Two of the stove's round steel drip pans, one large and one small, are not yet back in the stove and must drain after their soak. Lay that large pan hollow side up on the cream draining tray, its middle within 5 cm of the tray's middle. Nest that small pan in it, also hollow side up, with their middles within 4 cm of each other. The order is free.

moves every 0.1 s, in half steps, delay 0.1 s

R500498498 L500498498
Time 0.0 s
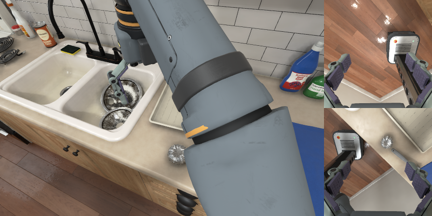C550 R490562313500600500593500537106e515544246 L295611264500600500593500537106e304532186

R502500500
R506506510504502499500
R515518526508504500500
R526532549513506499500
R536548571519510498500
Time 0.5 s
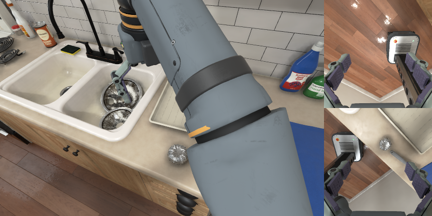C550 R491564316500600503594499535106e516545247 L295611264500600500593500536106e304532187

R541564593523512497500
R541576611529514496500
R538584625534516495500
R532590634538518496500
R521594638540518496500
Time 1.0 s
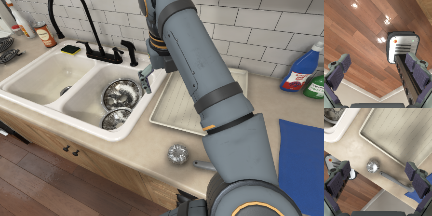C550 R500580339503598521597492525106e522561258 L295611265500600500593500536106e304532187

R509594637540518496500e494628572
R497588635540518496500e481624566
R485580624540518496500e470614561
R476570611538516496500
R469560594535514498500
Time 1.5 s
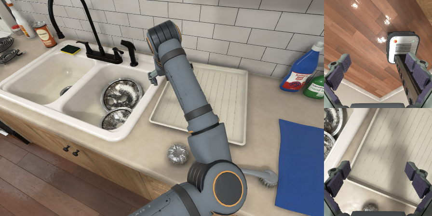C550 R502599366508589544599486510106e520588274 L296611265500600500593500536106e304532186

R469548577529512498500
R471536559525508499500
R476524542519506498500
R484514525513504499500
R492504510
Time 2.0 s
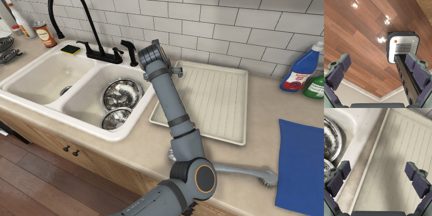C550 R495610383513578561599484498106e512606282 L295611265500600500593500536106e304532186

hold
R498498498
R498498498502500500500
hold
hold
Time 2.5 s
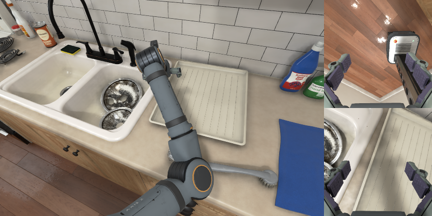C550 R494611384514577562599484497106e510608283 L295611264500600500593500536106e304532186

R501500496 L498496498
Re505490495 L499488496e500488502
Re508478490 L499478496e500478502
Re511466486 L501468496e500466502
Re512460484 L500462498e501460504
Re514454483 L500456498e501454504
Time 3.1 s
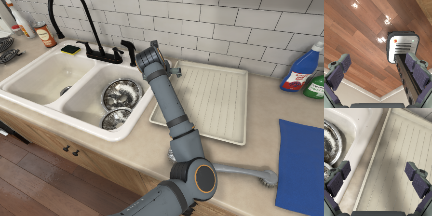C550 R494611384514577563599484497106e512604281 L295608264500600500593500536106e304529186

Re512450482 L498454498e499452504
Re512452484 L498454498e499452504
Re509456488 L499456496e499456504
R499496496e506464489 L498460498e502460502
Re504472493 L500468498e502466502
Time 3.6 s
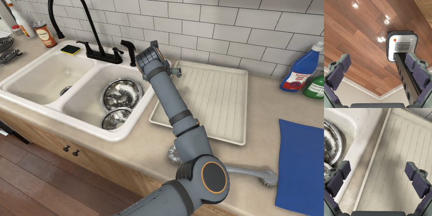C550 R494611384514577563599484497106e515593277 L295598264500600500593500536106e304519186

R501496496 L500478498e501476504
hold
L499494496
hold
hold
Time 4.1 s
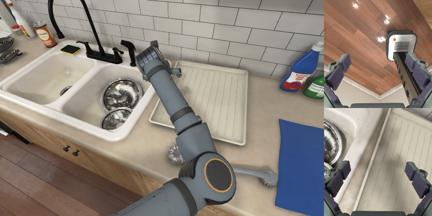C550 R494611384514577563599485497106e516589276 L295593264500600500593500536106e304515186

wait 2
R483506504497500503493
R462518514492502508478
R430532530485504513500
R409542543481506514463 L498500500
R391546550481506512500
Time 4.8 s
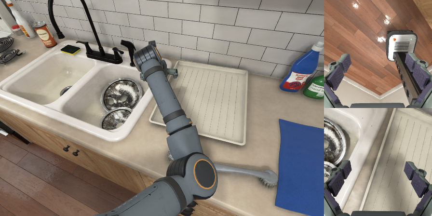C550 R491613386511579560599488497104e507599282 L296593264500600500593500536106e304515186

R385548548483506511465
R386550543486508507500
R393558538489508506484
R409576533491510504500
R424594528493510505500
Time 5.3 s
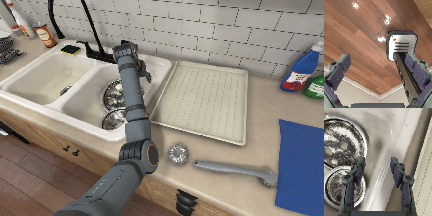C550 R466625398506588547600497493049e474609298 L295593264500600500593500536106e304515186

R448610521495512503500
R467614517497510503500
R488602516
R501578515502504502500
R506544510
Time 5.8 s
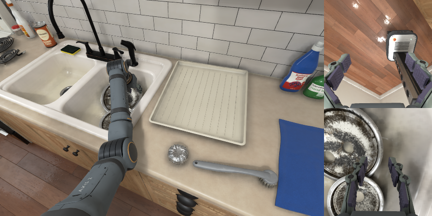C550 R455648404507590543599499486044e461611300 L295593265500600500593500536106e304515186

hold
hold
R501498496
hold
R500500498
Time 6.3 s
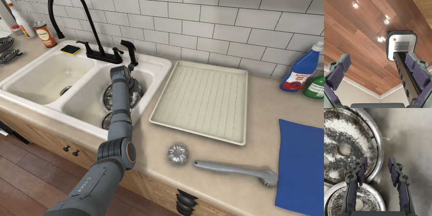C550 R455654405507590543599499485044e461611300 L295593264500600500593500536106e304515186

R503514505
R505528513
R506540520
R505542524
R504540519
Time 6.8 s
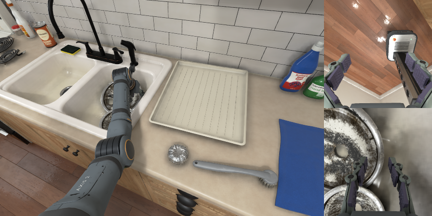C550 R456657407507590543599499485044e459609301 L295593264500600500593500536106e304515186

R503532515
R501518506
hold
hold
R501496496500498502460
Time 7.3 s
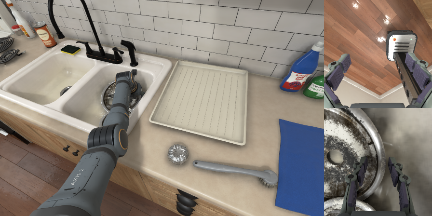C550 R457665411507590543599499485044e456602305 L295593265500600500593500536106e304515186

R501498496500498502460
R501496496500500500460
R501498496
R501496496500500500463
hold
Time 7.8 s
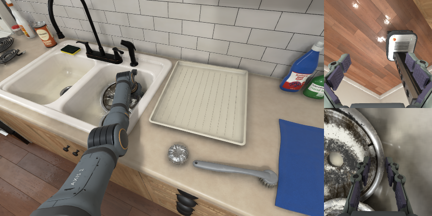C550 R456665411507590543599500485025e456601305 L295593264500600500593500536106e304515186

hold
hold
hold
hold
R497484505507496495500
R492468517515490489500
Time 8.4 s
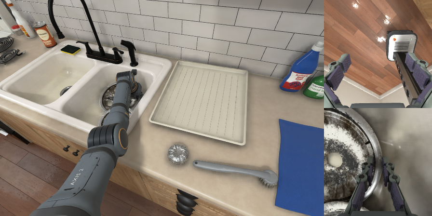C550 R456665411506590543599500487016e456601306 L295593264500600500593500536106e304515186

R486448528522482484500
R481436531527478481500
R481426533527476481500
R479422528527478481500
R481412522522476482500
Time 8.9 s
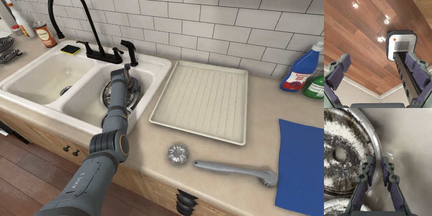C550 R453655416509582556599489500016e456606303 L295593264500600500593500536106e304515186

R478400518521476486500
R474384509517474489500
R473376494510476490500 L498500498
R471374473502476490500
R471382453494476490500
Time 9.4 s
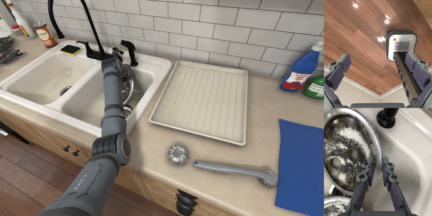C550 R449633419507573568596476516015e457608302 L295593264500600500593500537106e304515186

R478398444490480492500 L503498497
R483418447488486491500 L501498496
R489450465491492494500
hold
hold
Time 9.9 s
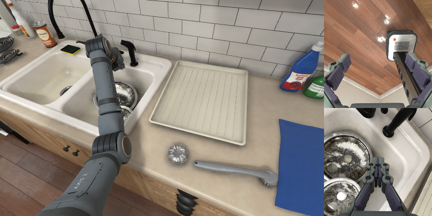C550 R444612410503576565591471530000e458607303 L295593264500600500593500536106e304515186

hold
R502498498
hold
R501496496500500500510
R497502493498504502506
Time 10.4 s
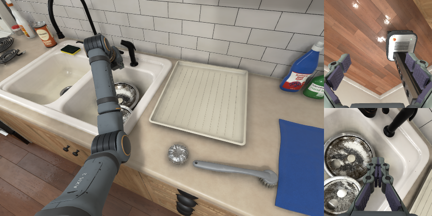C550 R444612409503577564591471531000e457606303 L295593265500600500593500536106e304515186

R492510488494512507508
R485520482487520512500
R479526475484528515508
R473530472480534516500
R472534469480538518504
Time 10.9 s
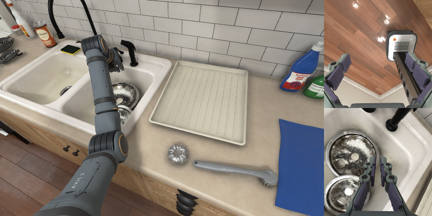C550 R442614407504581559595478523010e455606303 L295593265500600500593500536106e304515186

R472534469480538518500
R474534470482538518504
R472534469482536518500
R472534469482538518505
R470532469482538517500
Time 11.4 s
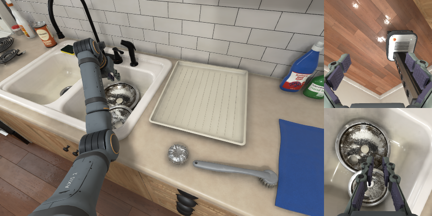C550 R436623401508589544600493497018e449605303 L295593265500600500593500536106e304515186

R470532469484540517504
R470532469484540517500
R470536469484540517505
R470534469484538517500
R470536469486538517500
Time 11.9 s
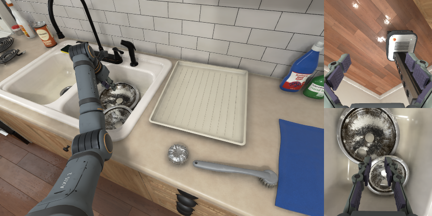C550 R429630395507595531595503470028e444604303 L295593264500600500593500536106e304515186

R468536468486540517500
R470538471486540517500
R467540472486540515500
R469544473486540515500
R472552477489534514500
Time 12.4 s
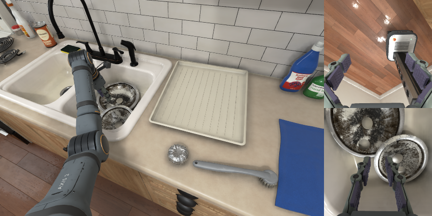C550 R421639388502598518579510439031e442605302 L295593264500600500593500536106e304515186

R483554486492524510500
R491544494497512505500
hold
R500506498
R503498497500500500500
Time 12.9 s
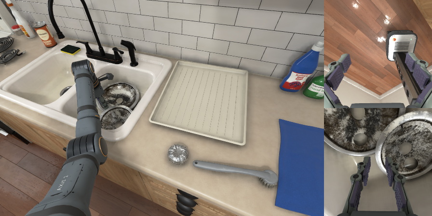C550 R417649386498599512566511426031e440607301 L295593265500600500593500536106e304515186

hold
R502498498
R502508500
R504524501
R504540501500502500500
R504548501
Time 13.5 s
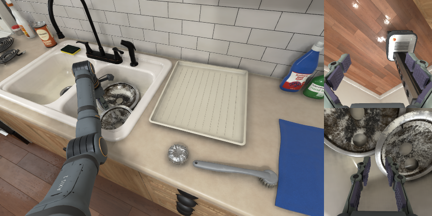C550 R417651386498599512566510426031e441607301 L295593264500600500593500536106e304515186

R502544500
R502538500
R500524500
hold
R500500498
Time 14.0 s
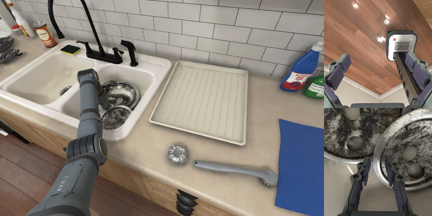C550 R418661386498599512566510425031e440607301 L295593265500600500593500536106e304515186

R502498498500500500469
hold
hold
hold
R501498496
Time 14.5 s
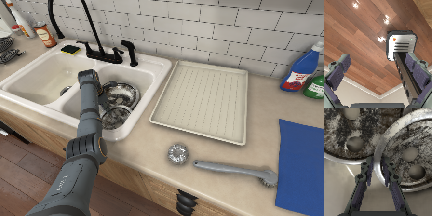C550 R417661387498599512566510425018e440607301 L295593264500600500593500536106e304515186

hold
hold
hold
R498480498
R498460500
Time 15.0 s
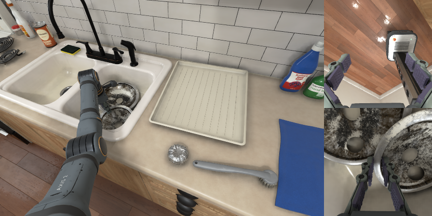C550 R418661387499599512567510426017e440606301 L295593265500600500593500536106e304515186

R495428505500502502500
R492410508500500502500
R493406513
R494422509498498502500
R497450505
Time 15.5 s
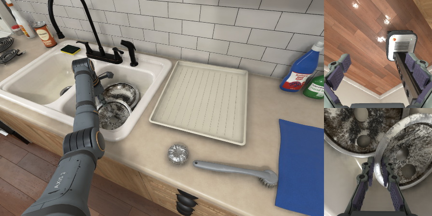C550 R416647389498599512566511426015e439601304 L295593264500600500593500536106e304515186

hold
hold
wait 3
R503496497
R503496495
hold
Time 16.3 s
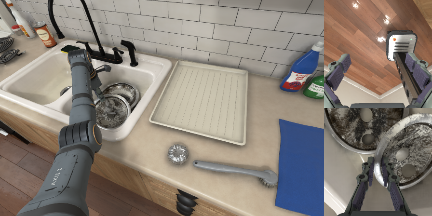C550 R416641390497599511567510426015e439597305 L295593265500600500593500536106e304515186

hold
hold
R504472501498498498500
R505444505498496498500
R506408511498494500500
R512388513498492500500
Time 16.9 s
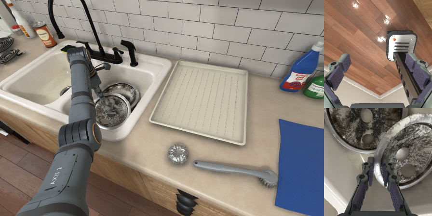C550 R416637390498599510568509427015e438595306 L295593265500600500593500536106e304515186

R524374513496490499500
R541376511496488499500
R569394505494486499500
R592416500494484499500
R616442495493484496500
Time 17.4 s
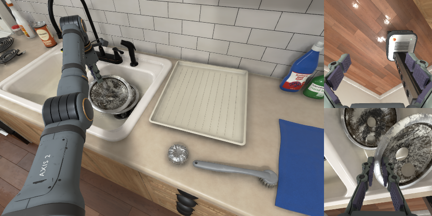C550 R420615393497600508572507431015e440573311 L295593265500600500593500536106e304515186

R627462491493484496500
R632476486493484496500
R633482484492484498500
R631488482493484496500
R631492480493484496500
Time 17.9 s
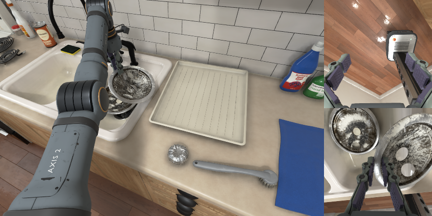C550 R449604393498600502581503442015e453567312 L295593265500600500593500536106e304515186

R630496475495484497500
R629496473497484497500
R629498471497486497500
R628500467497486495500
R627500464497486497500
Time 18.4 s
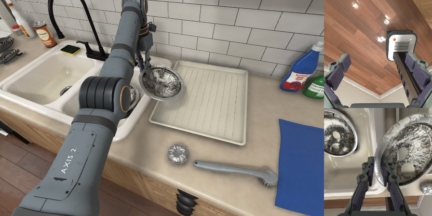C550 R478603389500600498588499452015e466564311 L295593265500600500593500536106e304515186

R626498460499484496500
R624498458499484496500
R623498453499484496500
R621498451499486496500
R622498447499486496500
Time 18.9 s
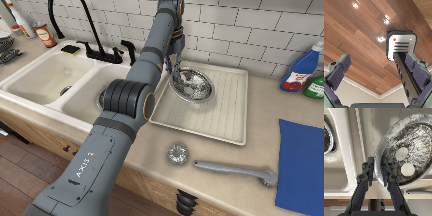C550 R506603381502600497593497463015e479565308 L295593265500600500593500536106e304515186

R619496444501486494500
R617498442501484494500
R616496439501484494500
R617498436501484494500
R613496433504484493500
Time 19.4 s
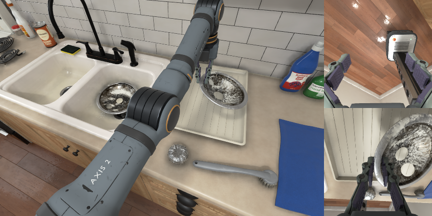C550 R533603370505600498597495475015e492567302 L296593265500600500593500536106e304515186

R612498430504484491500
R610498430504484491500
R610502428504486493500
R608506428504486493500
R603516431504486491500
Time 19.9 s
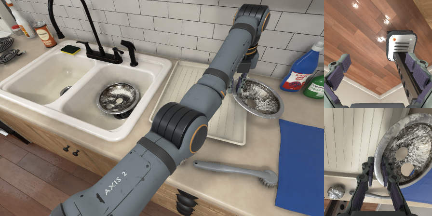C550 R559604356510599501599490487015e505570293 L296593265500600500593500536106e304515186

R579544446502488492500
R549568466501492494500
R520574484
R506560493
R499544496
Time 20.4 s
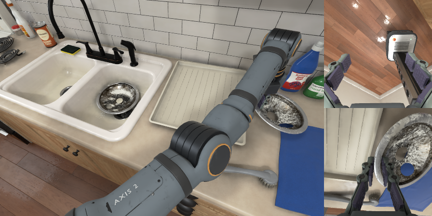C550 R575615345514599504599486495015e513574284 L296593264500600500593500536106e304515186

R497534495
R497520495
hold
hold
hold
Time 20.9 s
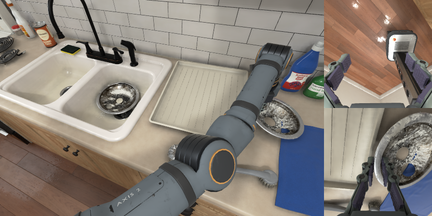C550 R575622345515599504599486494015e515578281 L295593264500600500593500536106e304515186

R498500498502500502517
hold
hold
R499498496500498500500
hold
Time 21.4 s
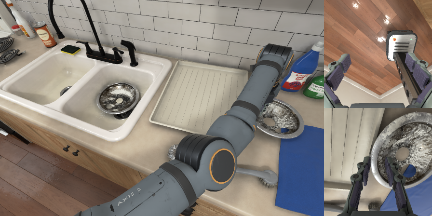C550 R575622345514599504599487494032e515577281 L296593265500600500593500536106e304515186

hold
R497492497
R493470496
R484446499
R459424507500494500500
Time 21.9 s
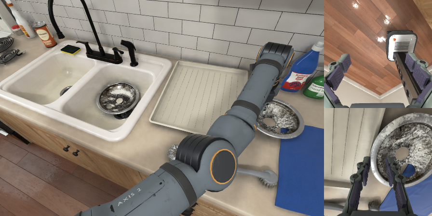C550 R574620345514599504599486495032e515577281 L296593265500600500593500536106e304515186

R433418524500488500504
R405436541500482500500
R388464553500480502507
R380492560502478502500
R378506561502476502500
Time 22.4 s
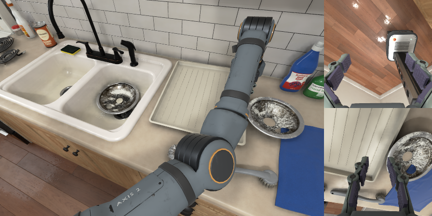C550 R557607353514599506599486506039e515578282 L295593264500600500593500536106e304515187

R379514557503476503500
R377518555503476503500
R376522553504476501500
R374524552504476501500
R374526550506476501500
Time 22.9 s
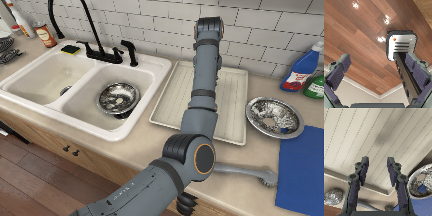C550 R534610365512599510597486521039e508586287 L296593265500600500593500536106e304515186

R375526548506476501500
R376526542506478499500
R373526540506478499500
R371524535506478499500
R370524533506476501500
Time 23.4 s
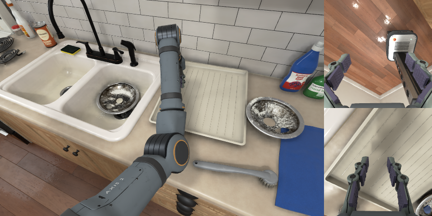C550 R503617377511598516591484539039e496596294 L295593265500600500593500536106e304515186

R371524529504476499500
R372526525502478498500
R371526521503478497500
R369528518503478497500
R370532514503476497500
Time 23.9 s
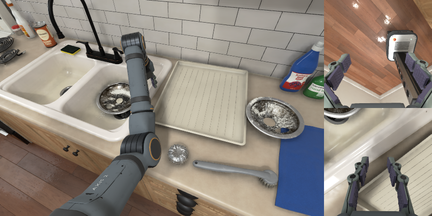C550 R474623383509598520582481554039e479604300 L295593265500600500593500536106e304515186

R372536513501476496500
R375542509501476494500
R375546507503476495500
R376550504504476493500
R377552502504476493500
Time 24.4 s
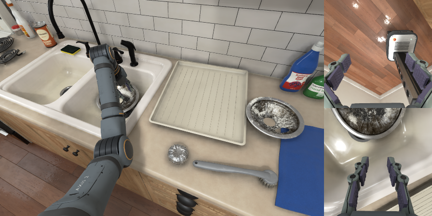C550 R446632387509597523570477567039e459609301 L295593265500600500593500536106e304515186

R380556498504476493500
R380558496506474493500
R384564495508474492500
R393568495510474492500
R420568499511480496500
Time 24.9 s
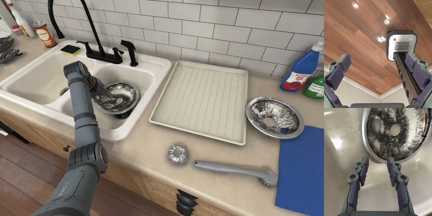C550 R419646387511595528555471579039e440613297 L295593264500600500593500536106e304515186

R452560502511486498500
R481538502
R496518499504496501500
hold
hold
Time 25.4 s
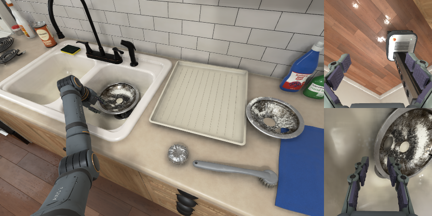C550 R410656387510594534547466581039e434616293 L295593264500600500593500536106e304515186

hold
hold
R504498501
R506498501
hold
hold
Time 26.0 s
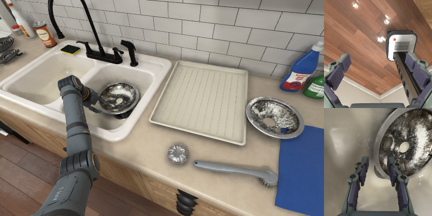C550 R410656387510594534547466581039e434616293 L295593264500600500593500536106e304515186

hold
R511518506498494500500
R520538513495488497500
R523554517495486497500
R519554516496488499500
R513550515
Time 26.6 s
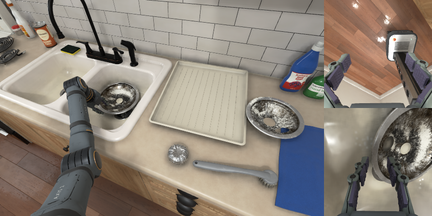C550 R412660389509594533543467584039e435614295 L295593264500600500593500536106e304515186

R510542512500496500500
R505526507
R502512500
hold
R501498496500500500461
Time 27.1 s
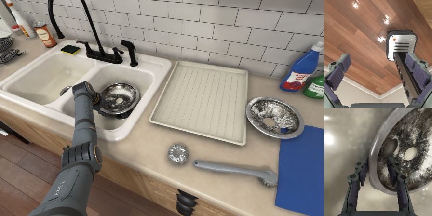C550 R415670392508595532539468586039e436612297 L295593264500600500593500536106e304515186

hold
hold
hold
hold
hold
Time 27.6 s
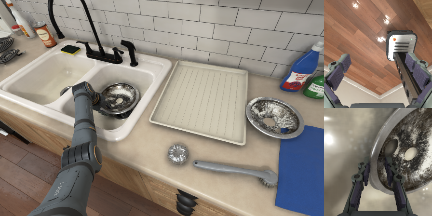C550 R414669392509594532539467586028e436612297 L295593264500600500593500536106e304515186

hold
hold
R507484497
R509462496498502502500
R512430492498504500500
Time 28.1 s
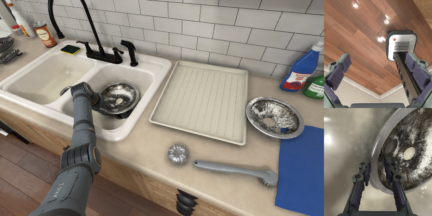C550 R414669392510594533539466586026e436612296 L295593264500600500593500536106e304515186

R517406489501504496500
R518390485501504494500
R520382484506504493500
R519382480506504493500
R521380478510504492500
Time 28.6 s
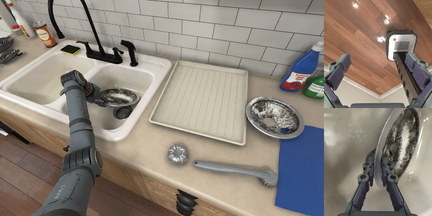C550 R416649389513593535540463584011e436615295 L295593264500600500593500536106e304515186

R521394478510504492500
R520412482510504494500
R515444489505502495500
hold
hold
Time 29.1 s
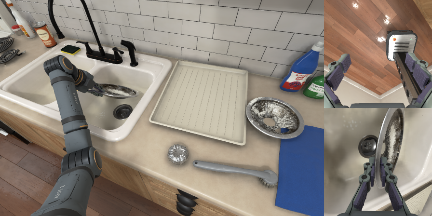C550 R420628385518589541540455580009e435614294 L295593264500600500593500536106e304515186

hold
hold
hold
hold
R501496496
hold
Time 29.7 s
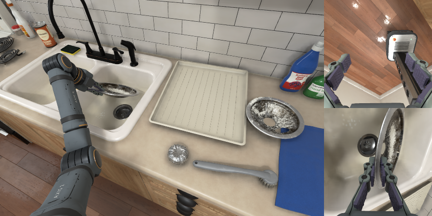C550 R420627385519589541539455580009e435614295 L295593264500600500593500536106e304515186

hold
hold
R508474500505500497500
R520450502510502494500
R536416502517504489500
R553400501519506486500
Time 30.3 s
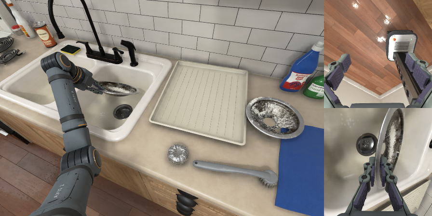C550 R421625385520589542539454579009e435614295 L295593265500600500593500536106e304515186

R572396497518512483500
R592406492516516483500
R609428489512520484500
R621446490509522486500
R628466495508522490500
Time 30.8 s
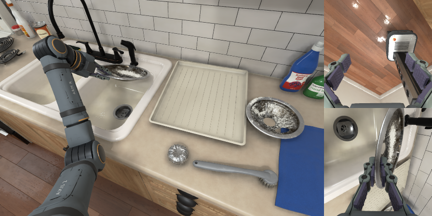C550 R437603385534579551539439569009e440611298 L295593264500600500593500536106e304515186

R631474500510520494500
R633484499511518498500
R632486494510516500500
R633492484508516502500
R630494477508516502500
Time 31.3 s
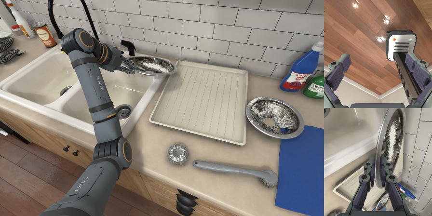C550 R466598385544575550547434558009e461611300 L295593265500600500593500536106e304515186

R630500467508518500500
R626510460510518494500
R621522453513520488500
R614536447516524483500
R605550443517526479500
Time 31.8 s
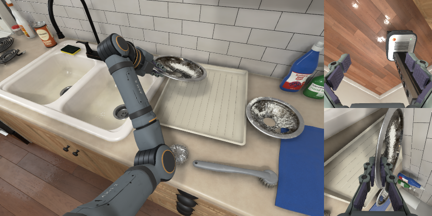C550 R491599379550571549552430549009e491608290 L295593265500600500593500536106e304515186

R594564443517526477500
R571578454514520481500
R548588470511512486500
R522582482
R508568492
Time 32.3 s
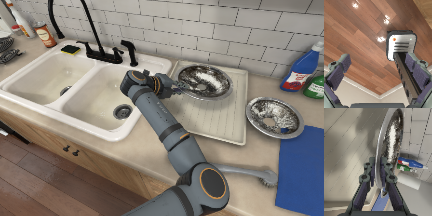C550 R513615368569555547547416529009e515597272 L296593264500600500593500537106e304515186

R501552494500502500500
R499542496
R499526496
hold
hold
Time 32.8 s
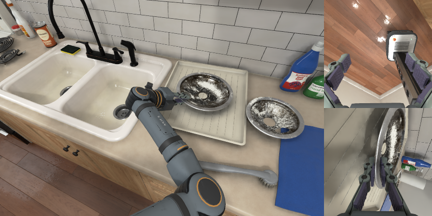C550 R514627367571553547545415527009e513604269 L295593264500600500593500536106e304515186

R502502498
hold
R502502498497500503516
hold
hold
hold
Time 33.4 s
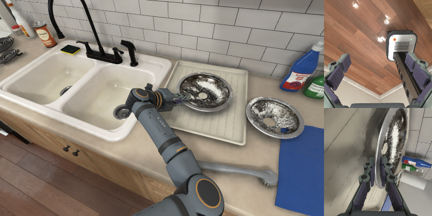C550 R514628367571553547545415527010e513605269 L295593264500600500593500536106e304515186

hold
hold
R497494495
R485484486
R469470475500500502500
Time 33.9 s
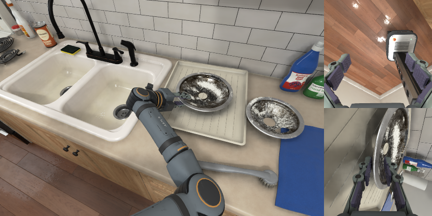C550 R514628367570554547546416528025e513604269 L295593264500600500593500536106e304515186

R451450461497502505500
R449438454492506508503
R476440462484512515500
R515454479479518522504
R552466495476522527500
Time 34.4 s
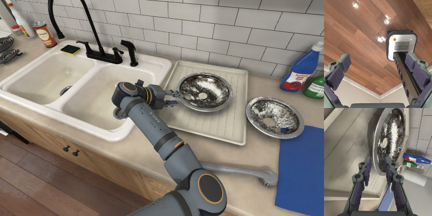C550 R505619360568559543551419530028e513601272 L295593264500600500593500536106e304515186

R571474501475522529500
R582480502475522529500
R586482499477520530500
R593482494479520530500
R599482487482518533503
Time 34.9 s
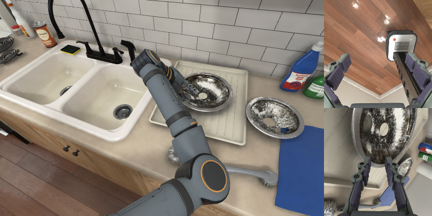C550 R520613361558579519572439534029e514592277 L295593265500600500593500536106e304515186

R607484480484518533500
R612484474486518536500
R614486466488518534500
R614488457492516535500
R612492449497514532500
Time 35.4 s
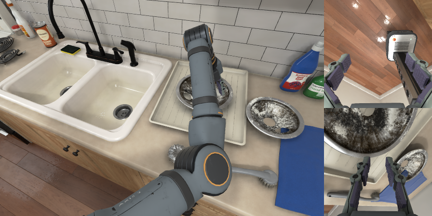C550 R544610357535594501590466528032e514585281 L296593264500600500593500536106e304515186

R609496442501512531500
R597502439503512525500
R584508443505510522500
R568516450504508517500
R551528462503506513500
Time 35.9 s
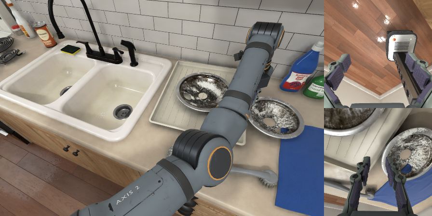C550 R566611345510599499598490519032e513576283 L296593264500600500593500536106e304515186

R530534476
R513524488e492478510
R505508495498500498500e494488507
hold
hold
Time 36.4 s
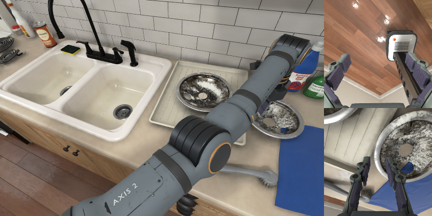C550 R573616340503600500599497517032e512570285 L296593265500600500593500536106e304515186

hold
hold
hold
R501510496500502498500e509528488
R499520496501502496500e520546474
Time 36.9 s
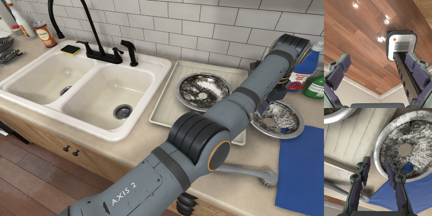C550 R573616340504600500599497517032e512569286 L296593265500600500593500536106e304515186

R499532496501500496500e524548466
R497536495e521532468
R499534496
R499530496502500500500
R498518498
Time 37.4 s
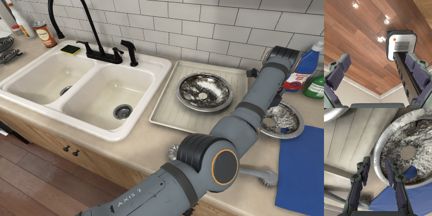C550 R574624340506600500598494516032e515576281 L296593264500600500593500536106e304515186

hold
hold
R499498496500500500467
hold
R498498498
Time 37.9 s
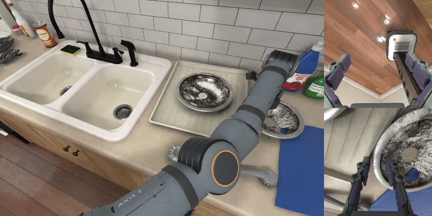C550 R574626340506600500599494516032e516577280 L296593264500600500593500536106e304515186

hold
hold
hold
hold
hold
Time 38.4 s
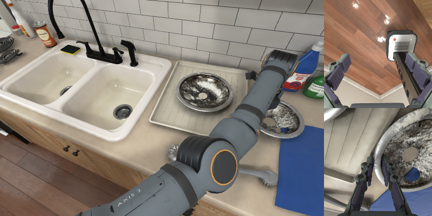C550 R574626340506600500598494516018e515577280 L295593264500600500593500536106e304515186

hold
R497480495
R497460497
R492432498
R485418501
R485418501
R485432503
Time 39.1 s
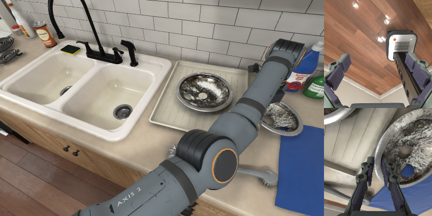C550 R573617340505600501599495516017e515574282 L296593265500600500593500536106e304515186

R490458500
R494480499
hold
hold
hold
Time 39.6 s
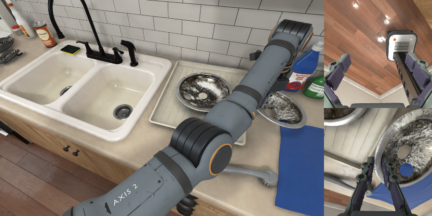C550 R571608341505600500599495516017e513571285 L296593265500600500593500536106e304515186

hold
hold
R481492512500502498500
R463488531501504496500
R435484555499508496500
R415482571499510496500
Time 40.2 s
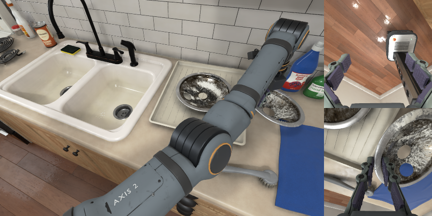C550 R570608342506600500599494515017e512572285 L296593264500600500593500536106e304515186

R400482580499510496500
R396484582499510494500
R395486579501512494500
R393486577502512492500
R392490572502512492500
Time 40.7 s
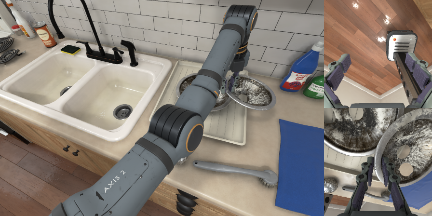C550 R548605361510599498599490507017e501573296 L295593265500600500593500536106e304515186

R390494570504510493500
R389506568504510493500
R392518562503510495500
R409526552503508497500
R431526536504506499500
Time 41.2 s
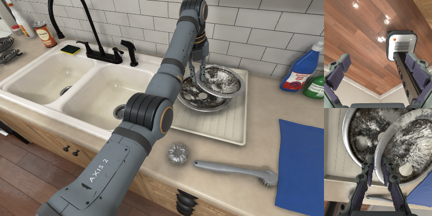C550 R524605377516599498599484498017e486572305 L295593265500600500593500536106e304515186

R461516518
R483506504
hold
hold
hold
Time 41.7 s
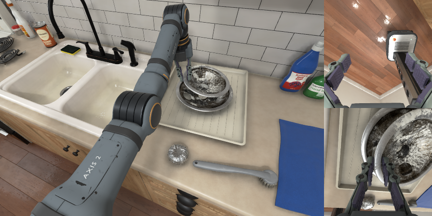C550 R515609382516599500599484495017e481573308 L295593265500600500593500536106e304515186

hold
hold
hold
R497498493
hold
hold
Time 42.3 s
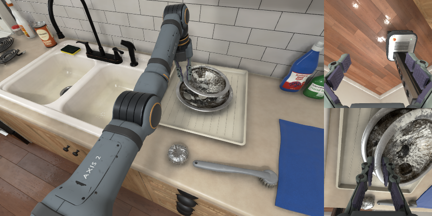C550 R515609382516599500599484495017e481573308 L295593265500600500593500537106e304515186

hold
R501516496498500498500
R501534496499502496500
R501550496
R502550498499500496500
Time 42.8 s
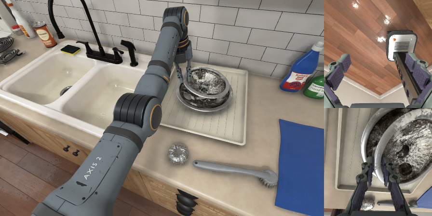C550 R515612382517599499598483495017e481575307 L295593265500600500593500536106e304515186

R502544498
R499534496500500498500
R499518496
hold
R499500496
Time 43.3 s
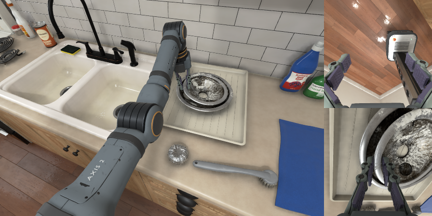C550 R516621382519598499598481495017e482581306 L295593265500600500593500536106e304515186

hold
hold
R499500496500500502511
hold
hold
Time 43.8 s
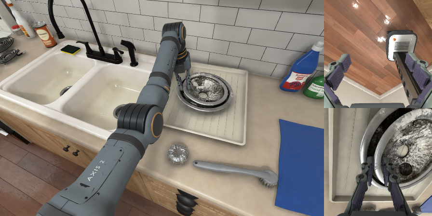C550 R516621382520598499598480495017e482581306 L295593265500600500593500536106e304515186

hold
hold
hold
R497486495
R495470497
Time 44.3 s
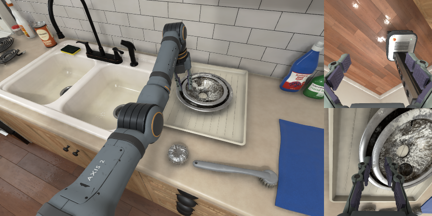C550 R516622382519598499598481495028e482581306 L295593265500600500593500536106e304515186

R489446502502500498523
R485426513509500496500
R482408525516500493540
R482400537523500491540
R483402539523500491540
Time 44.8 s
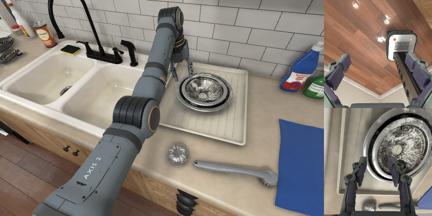C550 R513608386521598504598479494054e480576308 L295593265500600500593500536106e304515186

R484416535523500491540
R491440525516500493532
R494468511509500496500
R500488502
hold
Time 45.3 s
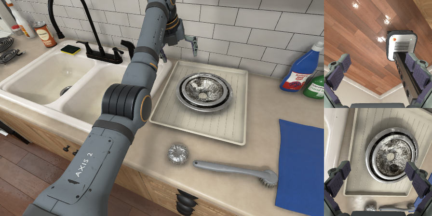C550 R511594392526595516596475491106e476569309 L295593265500600500593500536106e304515186

hold
hold
hold
hold
hold
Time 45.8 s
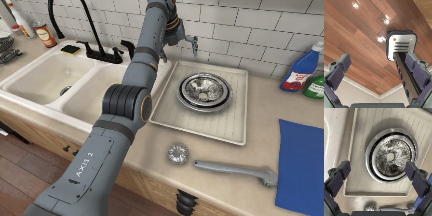C550 R511594392526595516596475491106e476569309 L295593265500600500593500536106e304515186

R499498496
hold
hold
hold
hold
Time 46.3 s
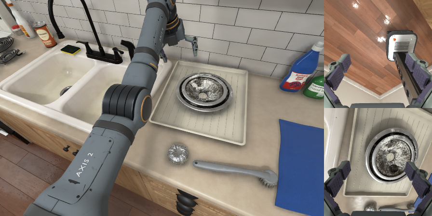C550 R511594392526595516596475491106e476569309 L295593265500600500593500536106e304515186

done
